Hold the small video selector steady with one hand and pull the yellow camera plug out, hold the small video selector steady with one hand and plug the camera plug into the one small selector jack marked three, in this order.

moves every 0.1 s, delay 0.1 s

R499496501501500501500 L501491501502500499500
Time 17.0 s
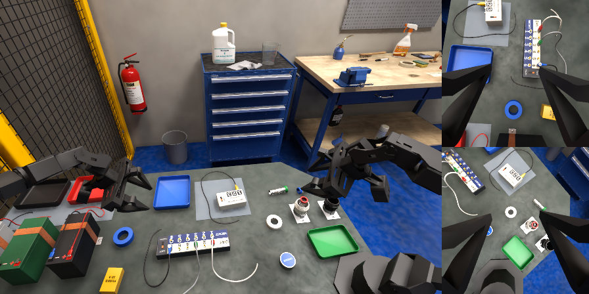C538 R552609350454582534555496583066 L447626349556582512513505401066

R497497504502498500500 L503492503
R494500508502495499500 L506493505
R488506517504489496500 L513496510502499498500
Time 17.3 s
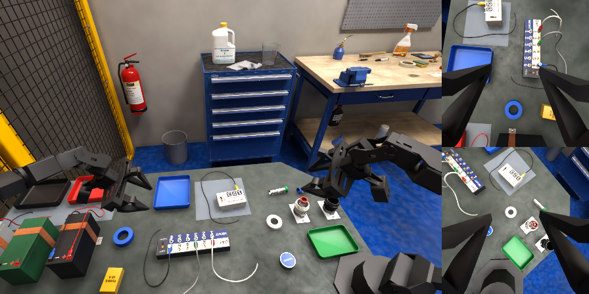C538 R552609350454582534555496583066 L447626349556582512513505401066

R481512528506483494500 L522500516
R471519541509474491500 L531504524501499498500
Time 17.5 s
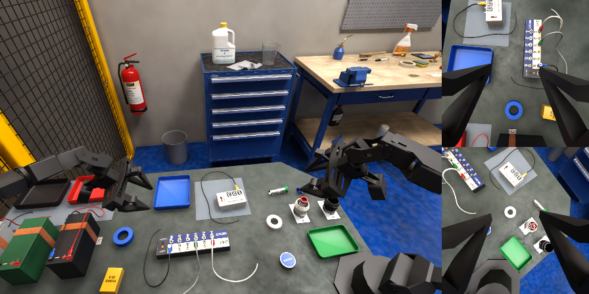C538 R550611352455584532548492587066 L448627350556582512513505401066

R463526552511465489500 L539508529501499498500
R459531558513458488500 L543511533501498498500
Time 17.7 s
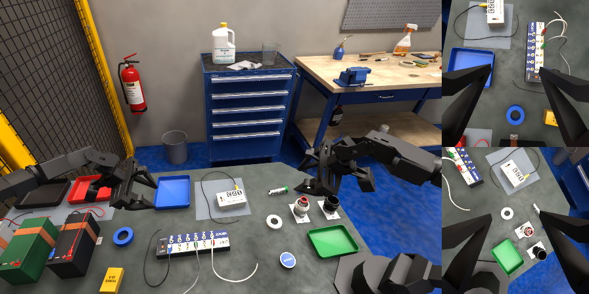C538 R547614356456585530537487592066 L451628353556582512514505401066

R457533561514454489500 L545514535
R457534559514452490500 L545515535502498497500
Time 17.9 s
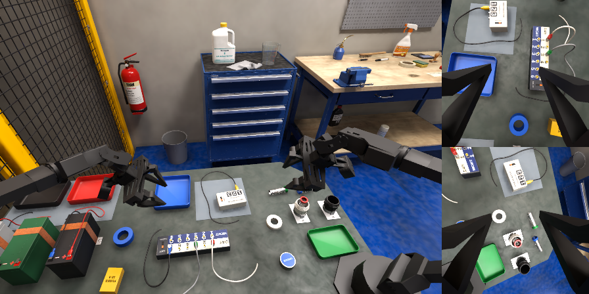C538 R541620365456587524513479597066 L457631357556582511515503401066

R458535555514451492460 L543515533502498497500
R461535550514451494460 L540514530502498497500
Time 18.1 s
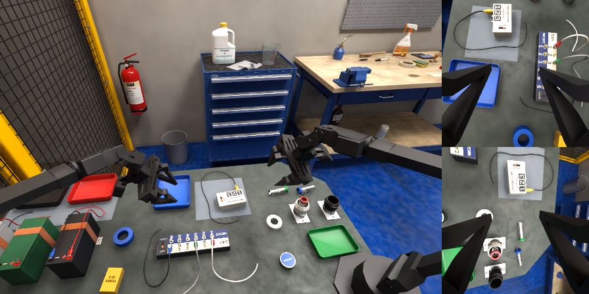C538 R535627374457588518483472594066 L464635363556582512516503401066

R464534545515451496460 L537514527501498497500
R468532540515451498465 L534514524
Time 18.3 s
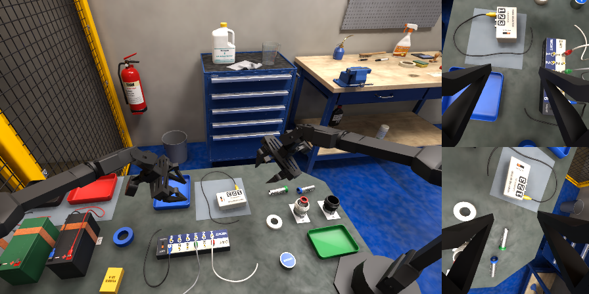C538 R528634381457589512455467583056 L470640367557581512517502402066

R471530534514451499500 L531515521501498497500
R474527528514454501500 L527515518
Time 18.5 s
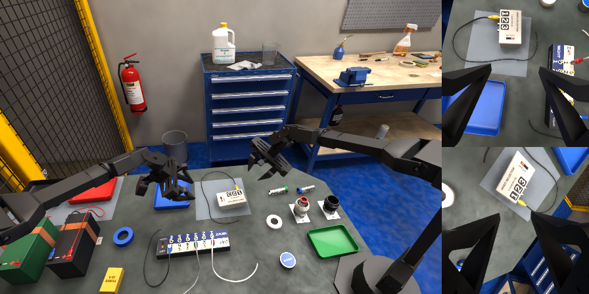C538 R523640388456590507432462563038 L475643371557581512518502402066

R478523523513457502500 L524513514501498497500
R483518517512462504500 L520511511
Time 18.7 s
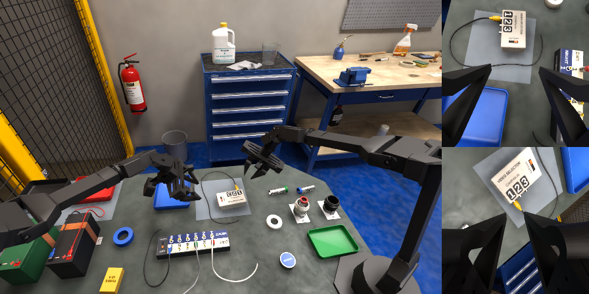C538 R520646392456590501417460539021 L479648374557581512519501402066

R487514513511467504500 L517508509
R490509509509474504500 L514504507502499497500
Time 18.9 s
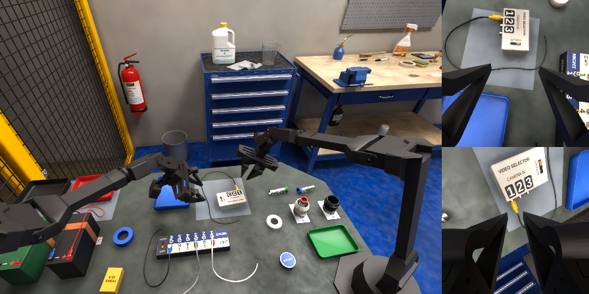C538 R517651394456590496411457515021 L482652375558581512520500402066

R492505507508479504500 L512500505
R493501505506484504500 L510497504502499497500
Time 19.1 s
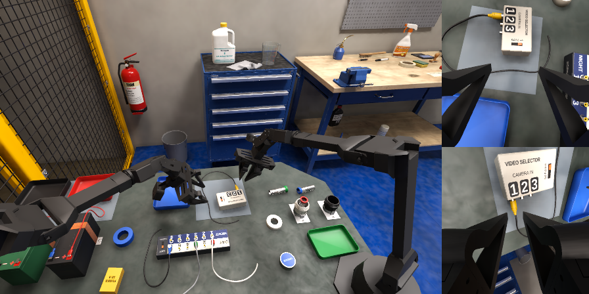C538 R516654395456589493411455498021 L483655376558581512520500402066

R494498504505489504500 L509494503
R496496504503494503500 L508492503
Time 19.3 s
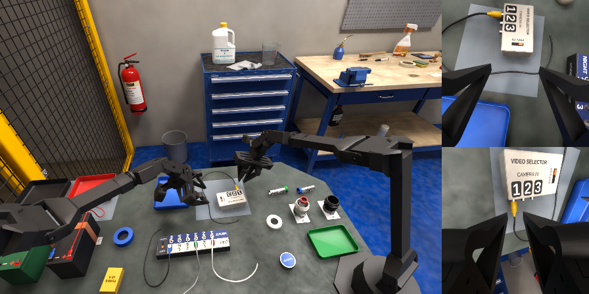C538 R515656395455589491412454486021 L484656376558581513521500402066

hold
hold
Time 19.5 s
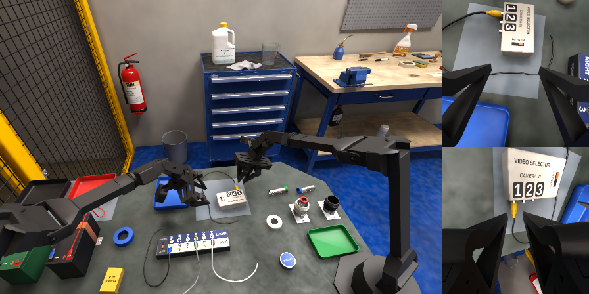C538 R514657395455589490413454482021 L485657376558581513521500402066

hold
R502497507501502502500 L509490503
R508501508500504502500 L514493503503500497500
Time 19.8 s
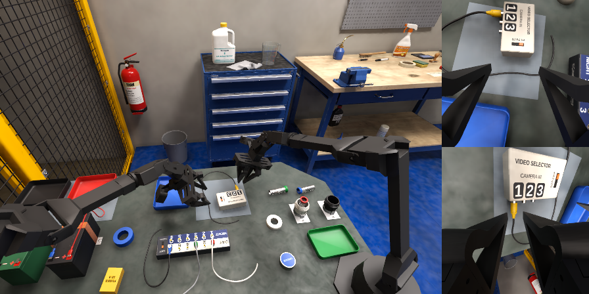C538 R514657395455589489413453481021 L485658376558581513521500402066

R511505510499506503500 L519497503504500497500
R513509509497507503500 L522501502
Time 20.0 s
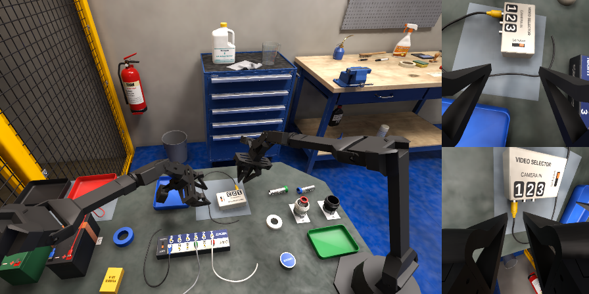C538 R515657396454588490414453482021 L485658377558580513521500402066

R508510506497506504500 L520502503504500497500
R502510503 L516502505504499497500
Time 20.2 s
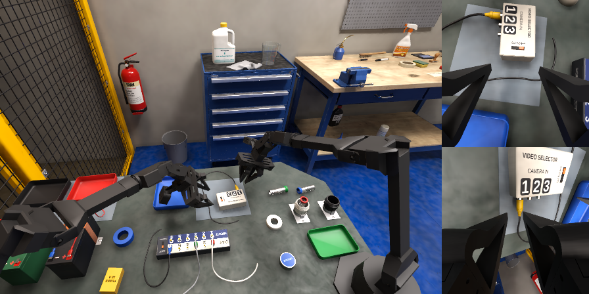C538 R517659397453588490414452486021 L488660377559580514521501402066

R497507500499502503500 L510499507
R495504499 L507495508
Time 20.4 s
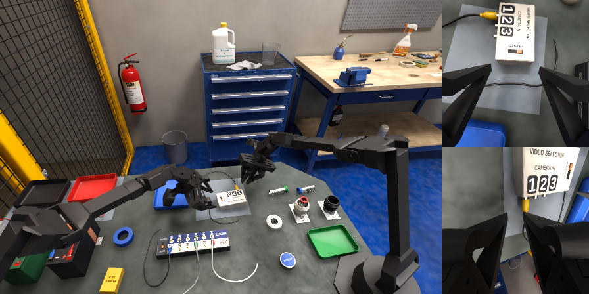C538 R518661398451587490414450490021 L490662376559580514521502402066

L505491507503499498500
R496499499
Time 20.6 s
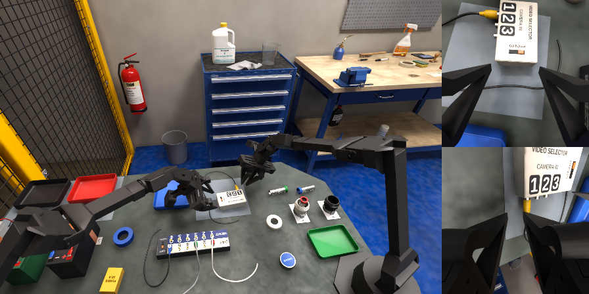C538 R518662398450586490414449491021 L491664377559579515522502402066

hold
hold
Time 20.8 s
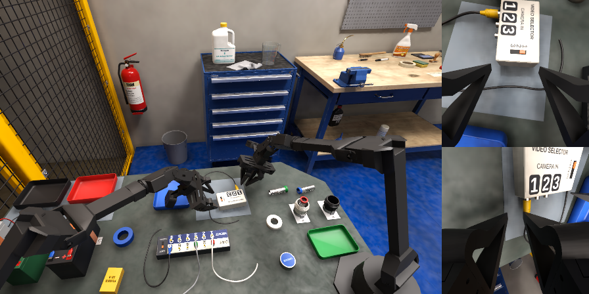C538 R517663398450586490414449491021 L491664378559579515522502403066

R498498499 L505488503
R498499499 L506488502502500498500
R497500498 L507490501
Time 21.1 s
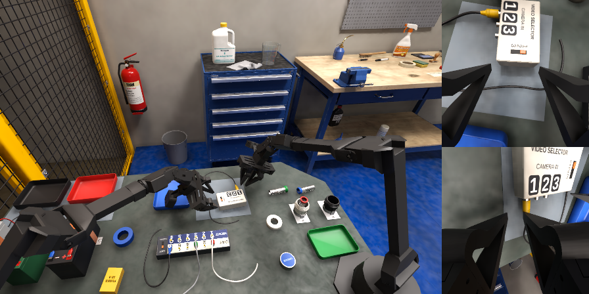C538 R517663398450586490414449491021 L491664378559579516522503403066

R496501498 L509491500501501498500
R495502498 L512493500
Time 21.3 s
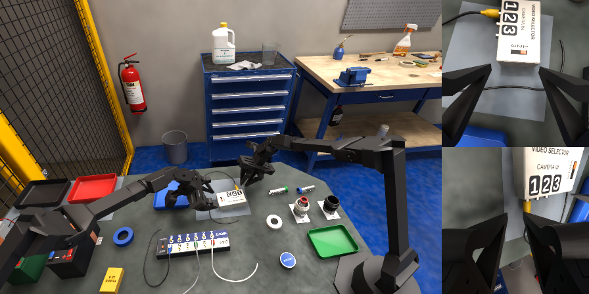C538 R517663398450586490414449491021 L491664378559579516522503403066

R495502498500500500500 L515494500
R495502498 L517494502
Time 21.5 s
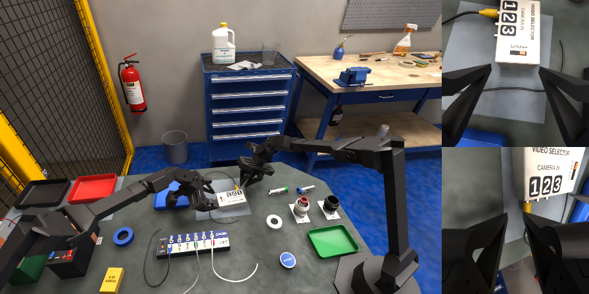C538 R517664397450586490414449491021 L492665378559579515522502402066

R495502499 L517493503
R496502500 L515492504
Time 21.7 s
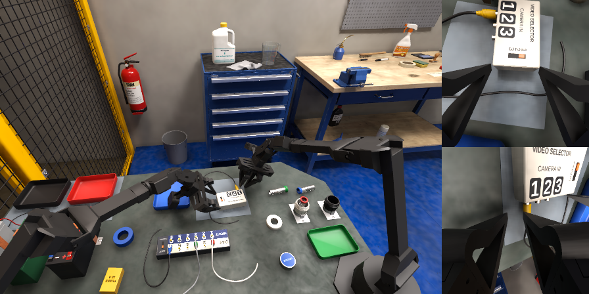C538 R516665397450586489414449491021 L494666378559579515522502402066

R497501502 L512491505502500499460
R498500502 L508490505502500499460
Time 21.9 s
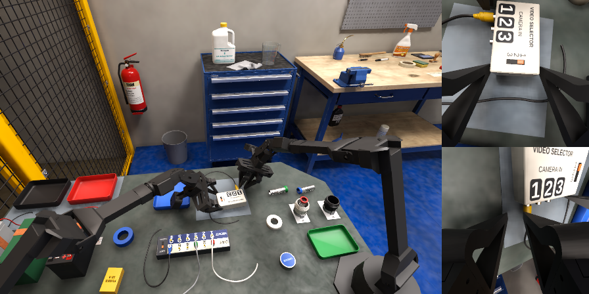C538 R516666396450586489414450491021 L496667378559579515522502402066

R498499502 L506489504502500498460
L505489503502500498490
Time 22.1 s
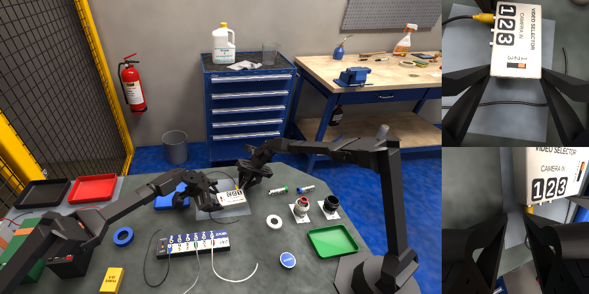C538 R516666397451586489414450492021 L497667378559580515522502402060

L504489502502500498490
L504489502502500498490
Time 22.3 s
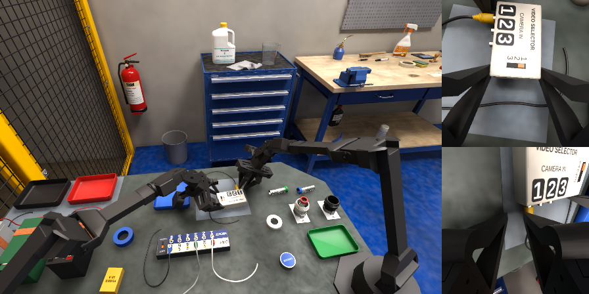C538 R516667397451586489414450491021 L497667378559580515522502402059

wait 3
R499487504502500502500
R501479506503500503500
R500471508504500503500
R498465510505500503500
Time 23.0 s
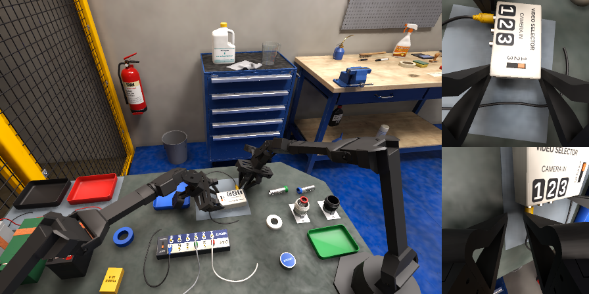C538 R516667396451586488414450492021 L497667378559580515522502402059

R493463508506500504500
R488467505
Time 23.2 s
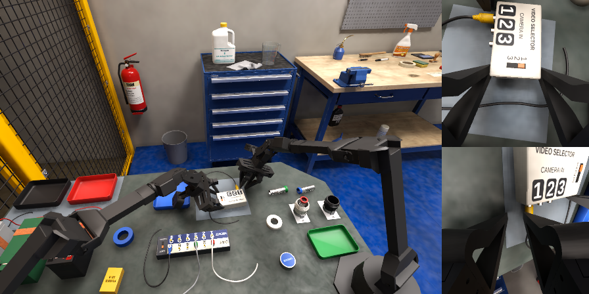C538 R517664397451586489414450492021 L497667378559580515522502402059

R485478502504500503500
R483489501503500502500
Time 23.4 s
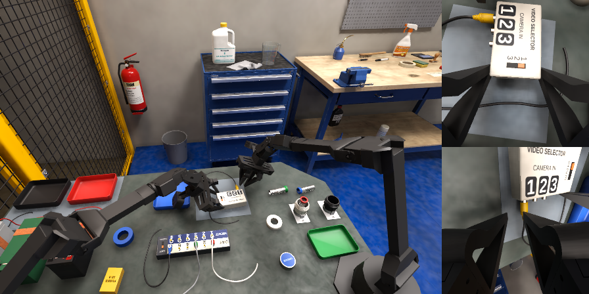C538 R516662397450586490414449491021 L497667378559580515522502402059

R483495502
R485500503
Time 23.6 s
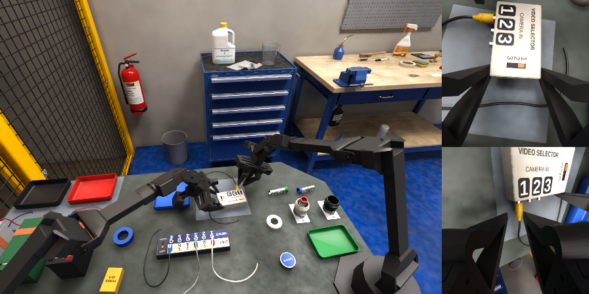C538 R514662397450586490415449491021 L497667378559580515522502402059

R488503504
R490502505
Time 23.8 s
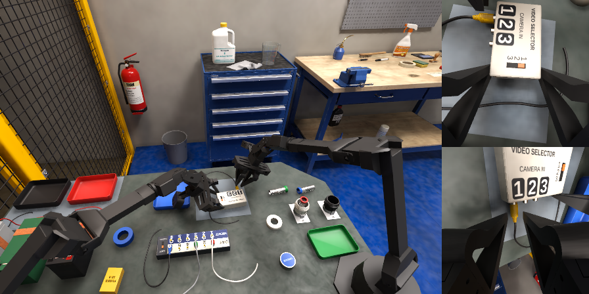C538 R512663396450586490415449491021 L497667378559580515522502402059

R492500506
hold
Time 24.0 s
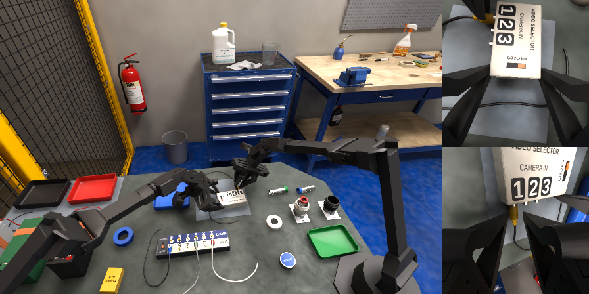C538 R511665396450586490414449491021 L497667378559580515522502402059

R495495505
R495493505502500502500
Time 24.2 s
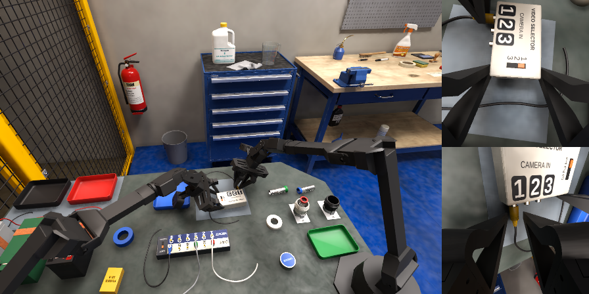C538 R511665397450586490414449491021 L497667378559580515522502402059

hold
hold
R497496500500500501500 L502498500500500500500
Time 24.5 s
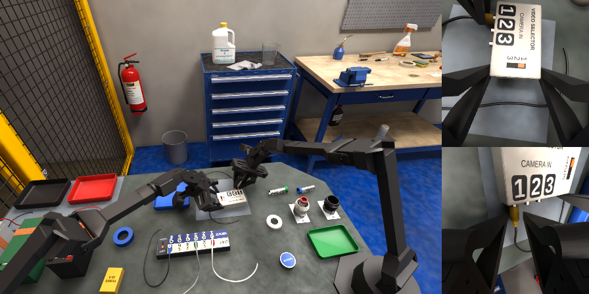C538 R511666397450586490414449491021 L497667378559580515522502402059

R499499497499500500479 L500508498499500502500
R499500496 L497519495497501503500
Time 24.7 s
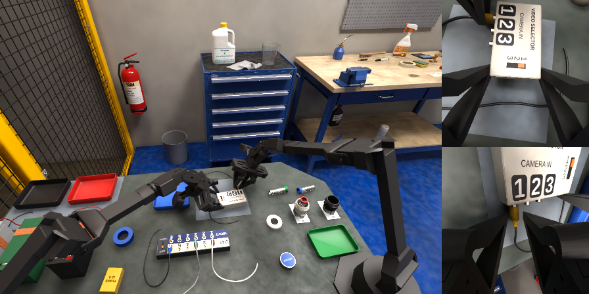C538 R511666397450586490414449491020 L497667378559580515522502402059

L494530492496501505500
L492538490495501507500
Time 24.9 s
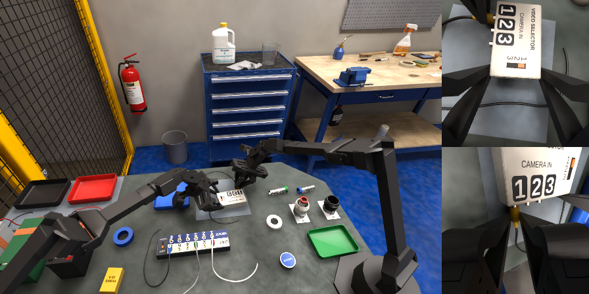C538 R511666396450586490414449492010 L497667378559580514522502402059

L491544487494501508500
L490545487
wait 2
R503494510502501501500 L499545475495506508500
R506489522504503502500 L508544465496510509500
R509487530505505503500 L513541460498513508500
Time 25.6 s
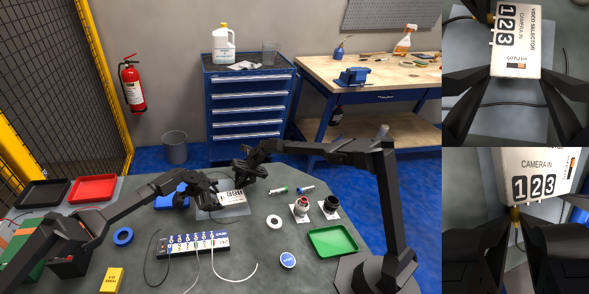C538 R511666397450586490414449492010 L497667379559580515522502402059

R512486537506506503500 L518537457499516508500
R512486541 L519536456500517508500
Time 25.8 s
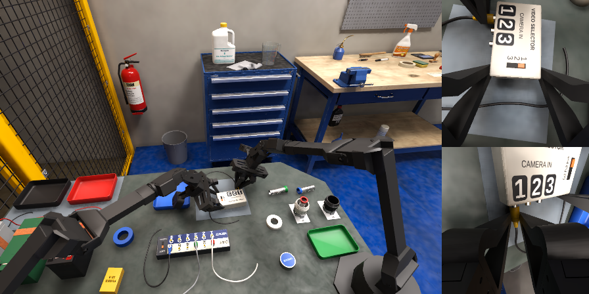C538 R511666397450586489414449492010 L497667379559580515522502402059

R512486542506506503500 L519535456
R511486538505504502500 L517537457499515508500
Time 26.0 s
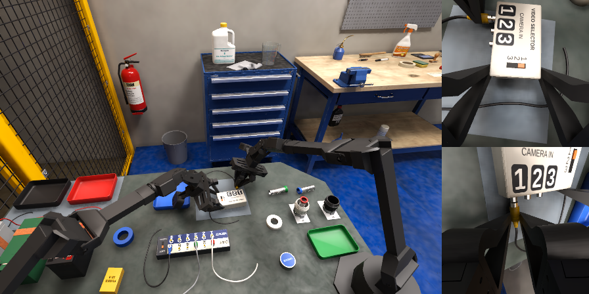C538 R512665403448585493415448493010 L497667378559579515519504402059

R502491522503500501500 L513540460495510508500
R488495504501496500500 L505543467493506508500
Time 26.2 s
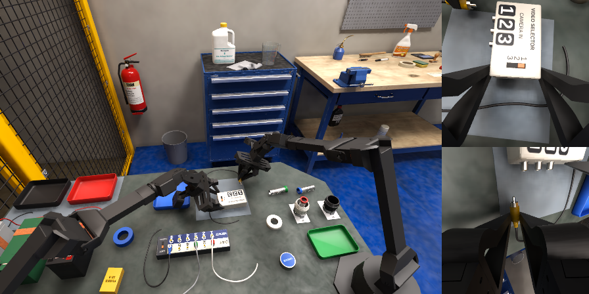C538 R515665407448585495415448495010 L497667378559579515519504402059

R481497495500494500500 L498545474492502509500
R483497494 L496545475492502509500
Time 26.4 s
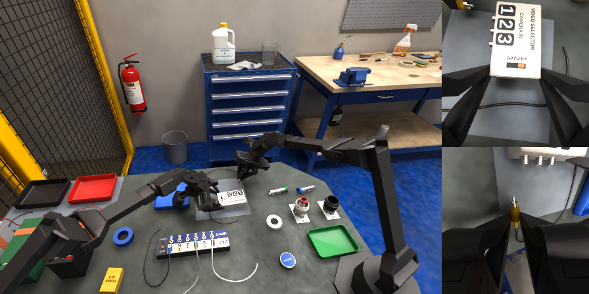C538 R514665407449586493415448493010 L497667378559579515519503402059

R488495497500497501500
hold
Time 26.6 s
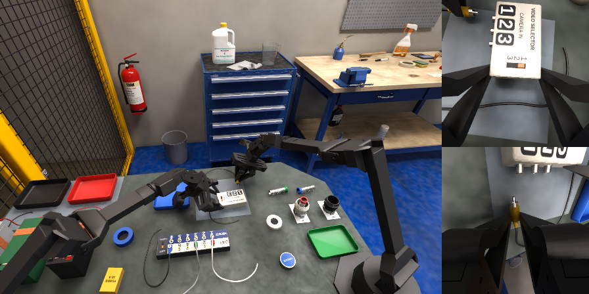C538 R511666405450586490415449491010 L497668378559579515521502402059

R497492504
R496491504 L496545476493504509500
R491491503 L493544481493503509500
R485491500502500502500 L489544485493501509500
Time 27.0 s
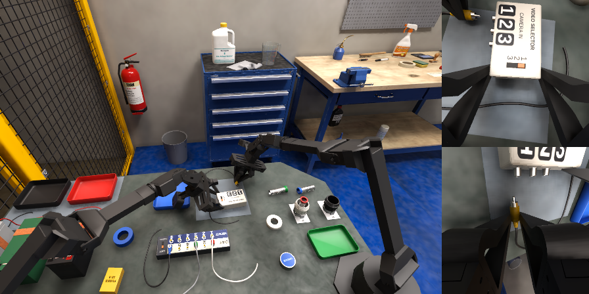C538 R511666405450586490415449491010 L497668378559579515521502402059

R476491497502499502500 L488544486
R470491494
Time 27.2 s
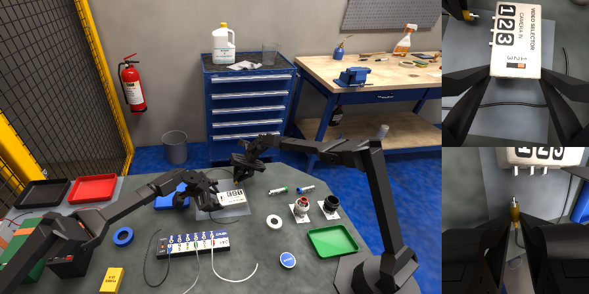C538 R510666405450586490415449492010 L497667378559579515521502402059

R470490493502499501500
R474489494
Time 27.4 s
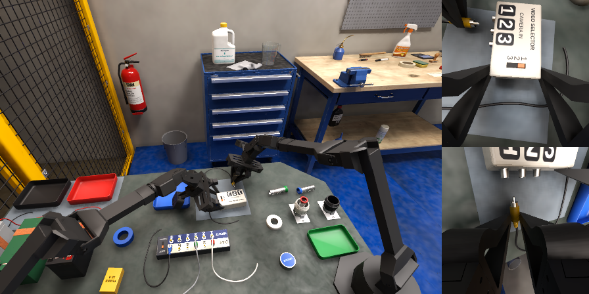C538 R505666403449586490415449491010 L497667378559579515521502402059

R481485495
R487481497503501502500
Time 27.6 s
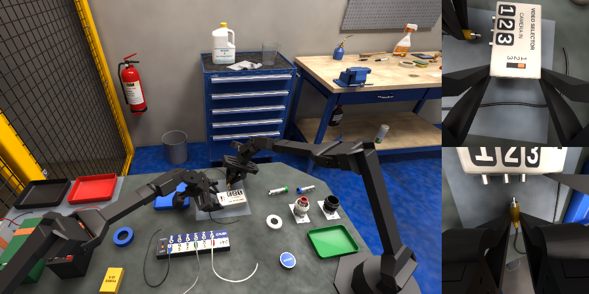C538 R502666401450586489415449491010 L497667378559579515521502402059

R492481499
R495481501503502503500
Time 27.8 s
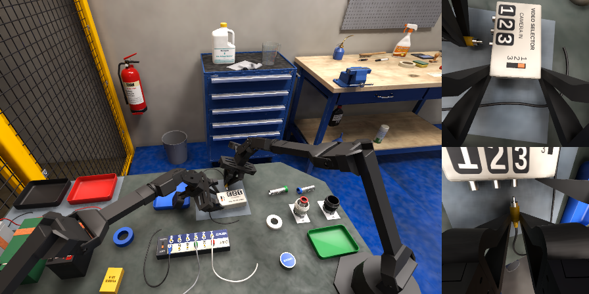C538 R500665400450586489414449491010 L497667378559579515521502402059

R497481502
hold
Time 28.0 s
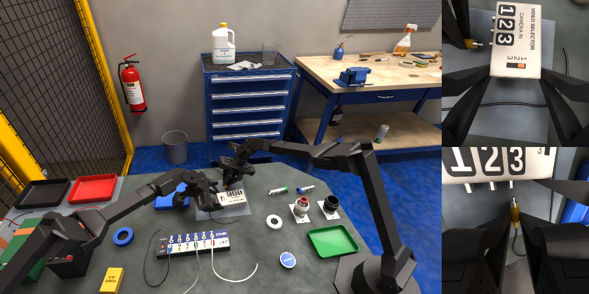C538 R500666399450586489414449492010 L497667378559579515521502402059

hold
R499480501
R500480499
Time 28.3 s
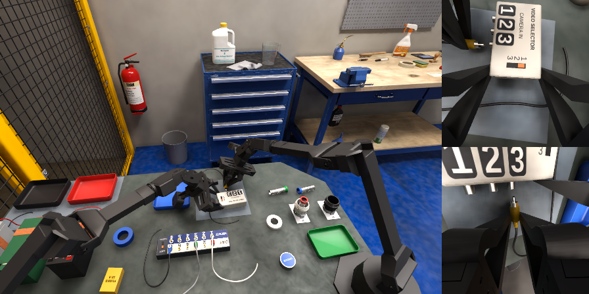C538 R500666399450586489414449492010 L497667378559579515521502402059

R499480498
R498480498
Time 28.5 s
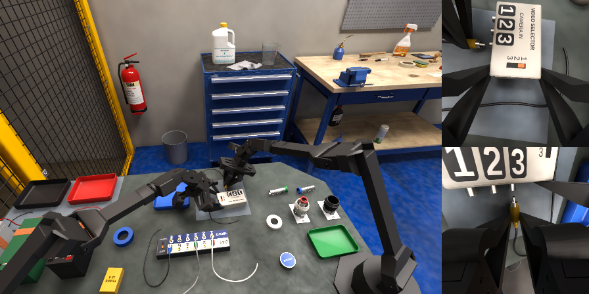C538 R500666399450586489414449492010 L497667378559579515521502402059

hold
hold
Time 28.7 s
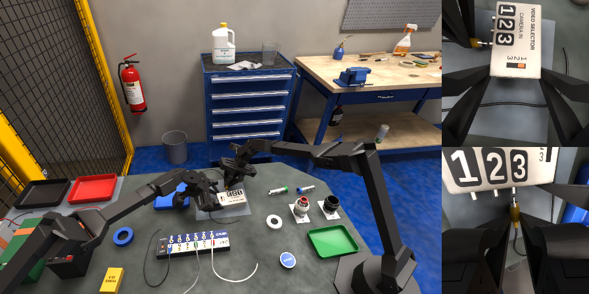C538 R501666398450586490414449493010 L497667378559579515521502402059

R496481500
hold
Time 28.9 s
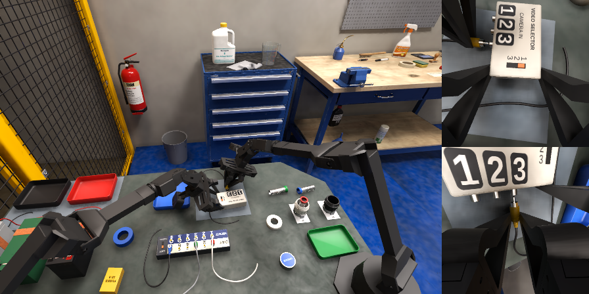C538 R501666398450586490414449493010 L497667378559579515521502402059

hold
R496480502
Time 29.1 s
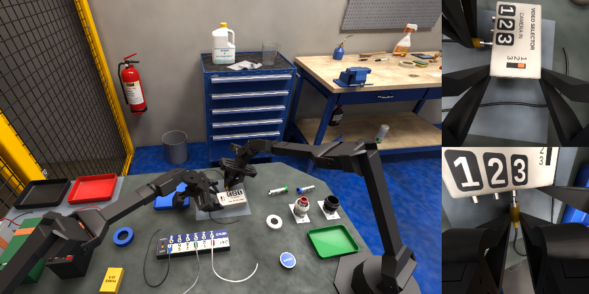C538 R501666397450586489414449493010 L497667378559579515521502402059

R496481502
R494485503503499503500
R493489503503499502500
R494486501
R494482499503499503500
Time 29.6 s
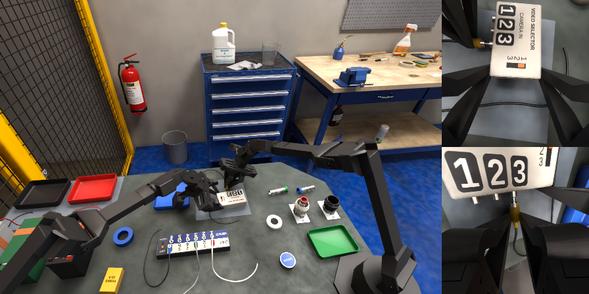C538 R501666397450586489414449493010 L497667378559579515521502402059

R494482498503499503500 L488544487493501508500
R493482496
R493482494
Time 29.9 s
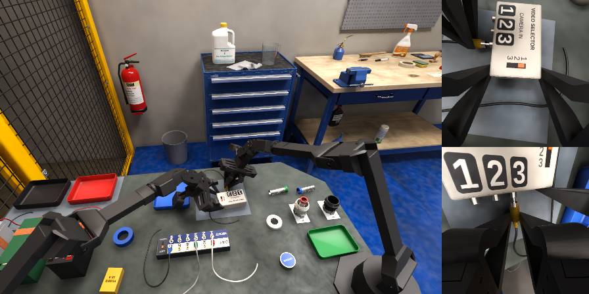C538 R501666397450586489414449492010 L497667378559579515521502402059

R493482493
R493482493
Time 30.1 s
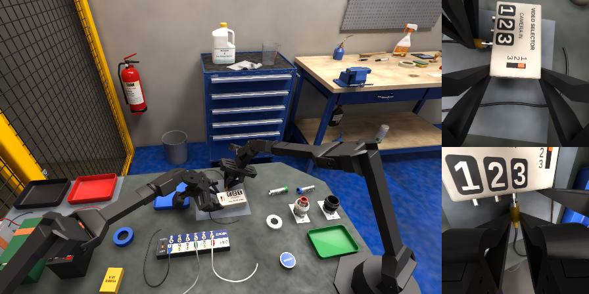C538 R501666397450586490414449492010 L497667378559579515521502402059

hold
R492482496502498503500
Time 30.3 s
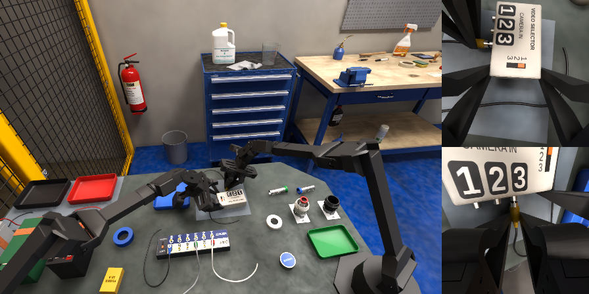C538 R501666396450586490414449493010 L497667378559579515521502402059

hold
hold
R490484491502497502500 L482543494493498508500
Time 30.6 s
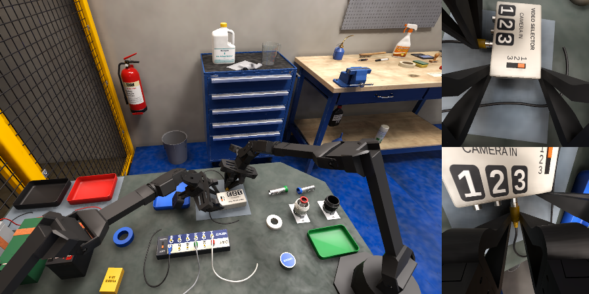C538 R501666396450586489414449492010 L497667378559579515521502402059

R487485484501495502500 L475541502492495508500
R483487473500493501500 L468540510492493507500
R480489463499490501500 L463538517492490507500
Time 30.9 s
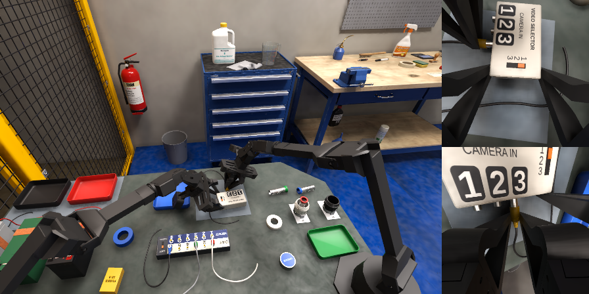C538 R501666396450586489414449492010 L497667378559579515521502402059

R477490455499488500500 L462535521492489506500
R475491449498487500500 L461533523
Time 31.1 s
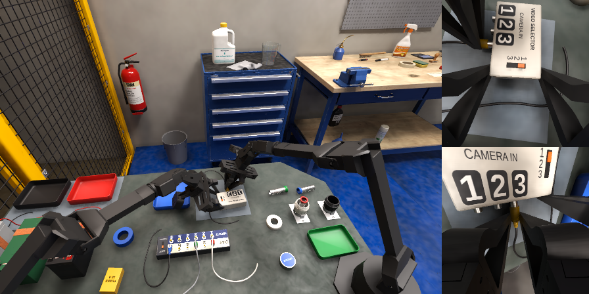C538 R501666395450586489414449491010 L497667378559579515521502402059

R475492449498489500500 L461532523493488506500
R476492451498493500500
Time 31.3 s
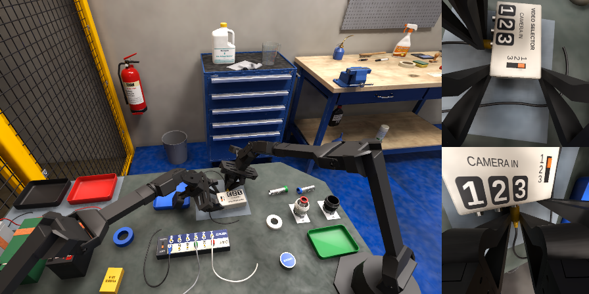C538 R501666394451586488414450491010 L497667378559579514521502402059

R475492451498491500500
R475493451497488500500
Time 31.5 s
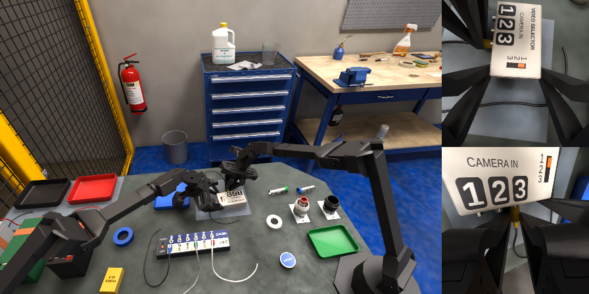C538 R502666394450586491414450493010 L497667378559580514521502402059

hold
hold
R480490465498490501500 L467537515493491506500
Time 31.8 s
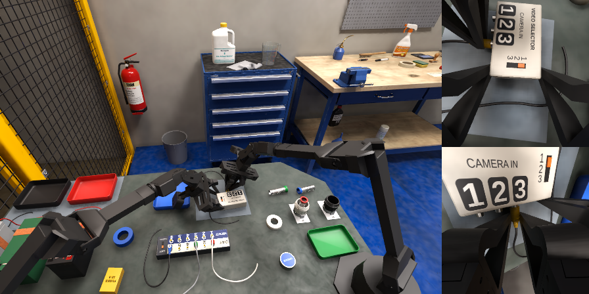C538 R502666394450586491414450492010 L497667378559580514521502402059

R486487479500493502500 L473540507493494507500
R491484491501496503500 L483532500494496506500
R496482501502499503500 L492524495496499505500
R498481505502500503500 L494522494
R498480507503501503500 L494522493
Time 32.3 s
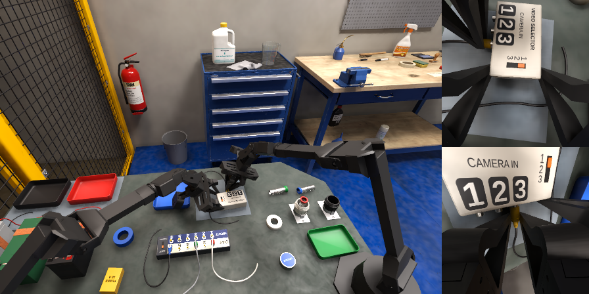C538 R502666394450586490414449492010 L497667378559580514521503402059

L494522493496499504500
hold
hold
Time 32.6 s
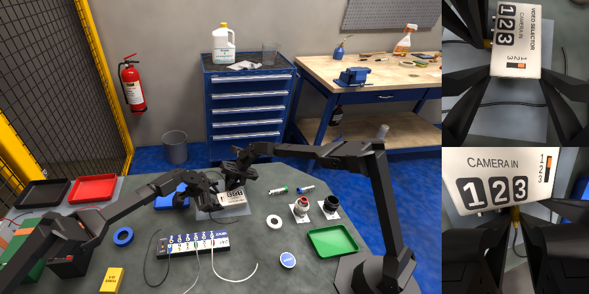C538 R502666394450586490414449492010 L497667378559580515521503402059

R497484505503500503500 L499500498499500501500
R497486503503500502511 L502482501502500498510
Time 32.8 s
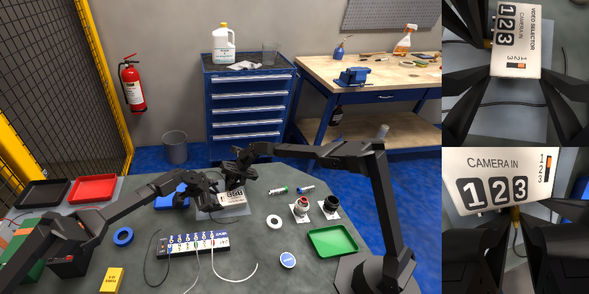C538 R502666394450586490414449492010 L497667378559579515521503402059

R496487503 L503478502503500497500
hold
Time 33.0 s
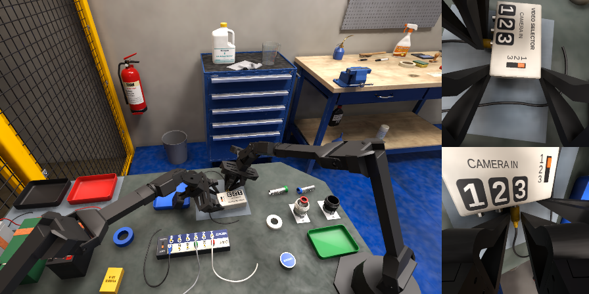C538 R502666394450586490414449492019 L497668378559580515521502402065

L504476503
R497487502
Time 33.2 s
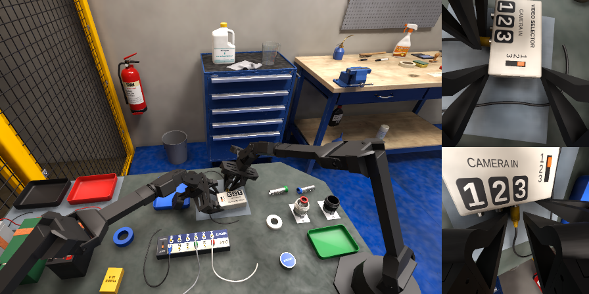C538 R502666394450586491414449492021 L497668378559580514521502402066

hold
R497486502 L504473503
R500481503 L501465504504500496500
R504474504 L496456505
R509461508503501503500 L490445504505499495500
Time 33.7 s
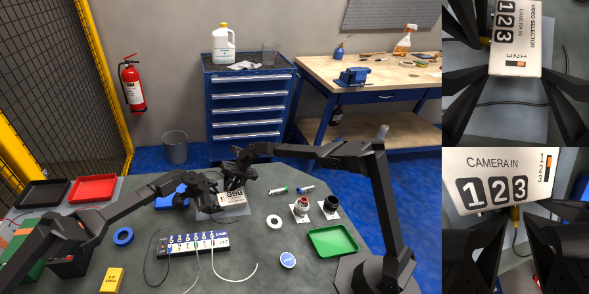C538 R502666394450586491414450492021 L497668378559580514521502402066

R512447513504501504500 L484437504
R515440514 L480434503504499496500
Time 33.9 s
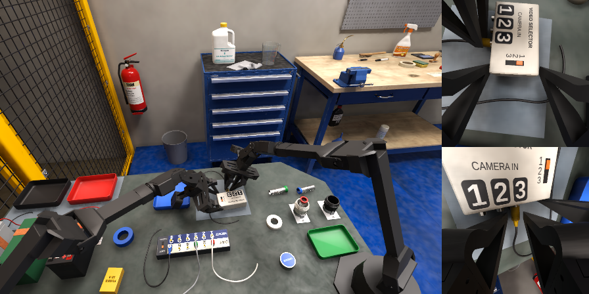C538 R503663394450586490414450492021 L495664377559579515520503402066

R515436512505501503540 L479433502
R513436509505501503540 L480434499
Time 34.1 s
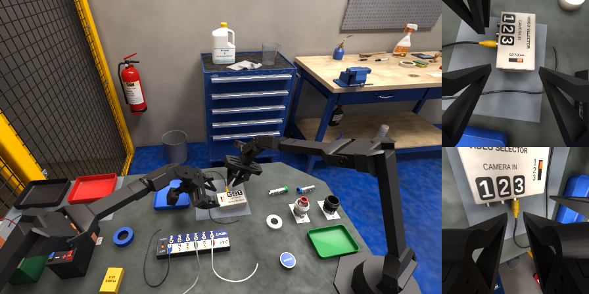C538 R505658395450586490414449492021 L493659377559579515521503402066

R509439505505500503540 L483437498
R505448503504499503535 L488444497
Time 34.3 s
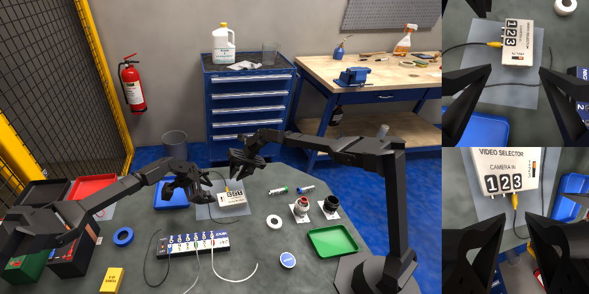C538 R509649396450586491414449493035 L488651377559579515521503402066

R502457502 L493453496
L496463497
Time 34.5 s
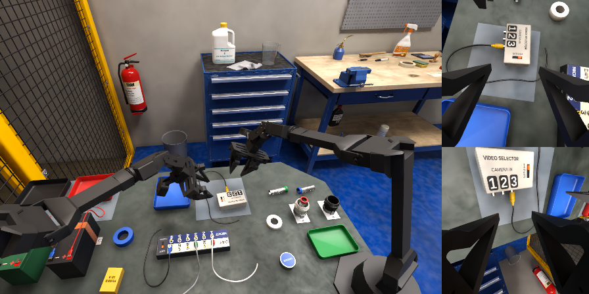C538 R510645396450586491414449492049 L487647377560579515521503402066

R499473503 L498469499
hold
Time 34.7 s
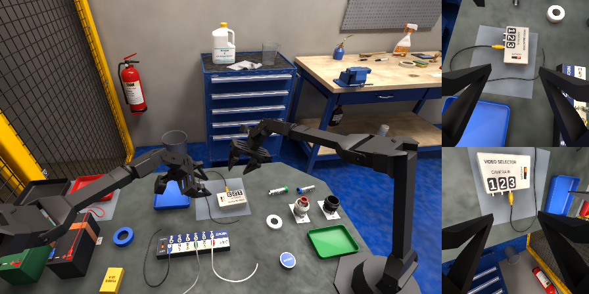C538 R510643396450586490414449492065 L486645376560579515521503402066

hold
hold
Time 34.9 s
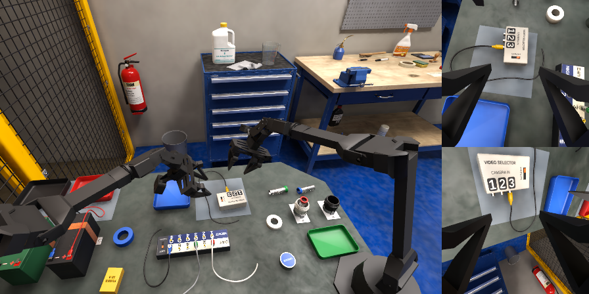C538 R510643396450586490414449492066 L486645376559579515521503402066

hold
hold
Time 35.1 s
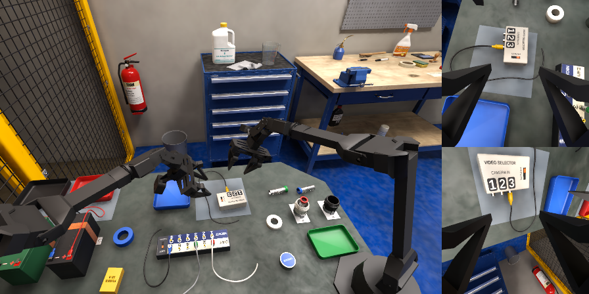C538 R510642396450586490414449492066 L486645376559579515521503402066

hold
hold
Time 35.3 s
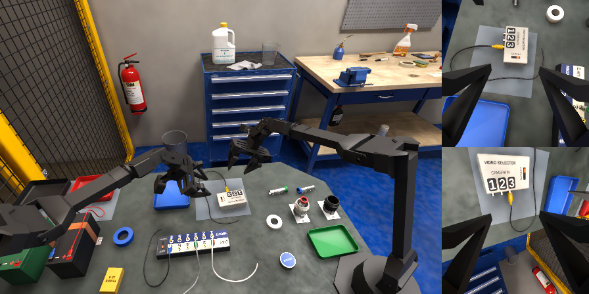C538 R510642396450586490414449492066 L486645376559579515521503402066

hold
hold
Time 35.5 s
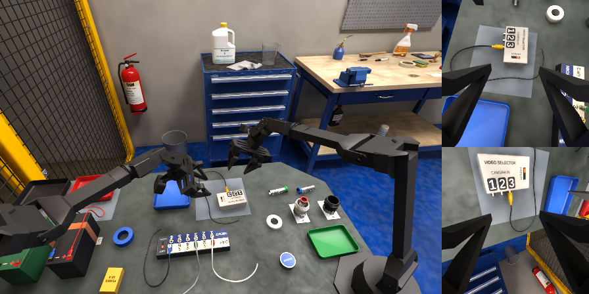C538 R510642396450586490414449492066 L486644376559579515521503402066

done
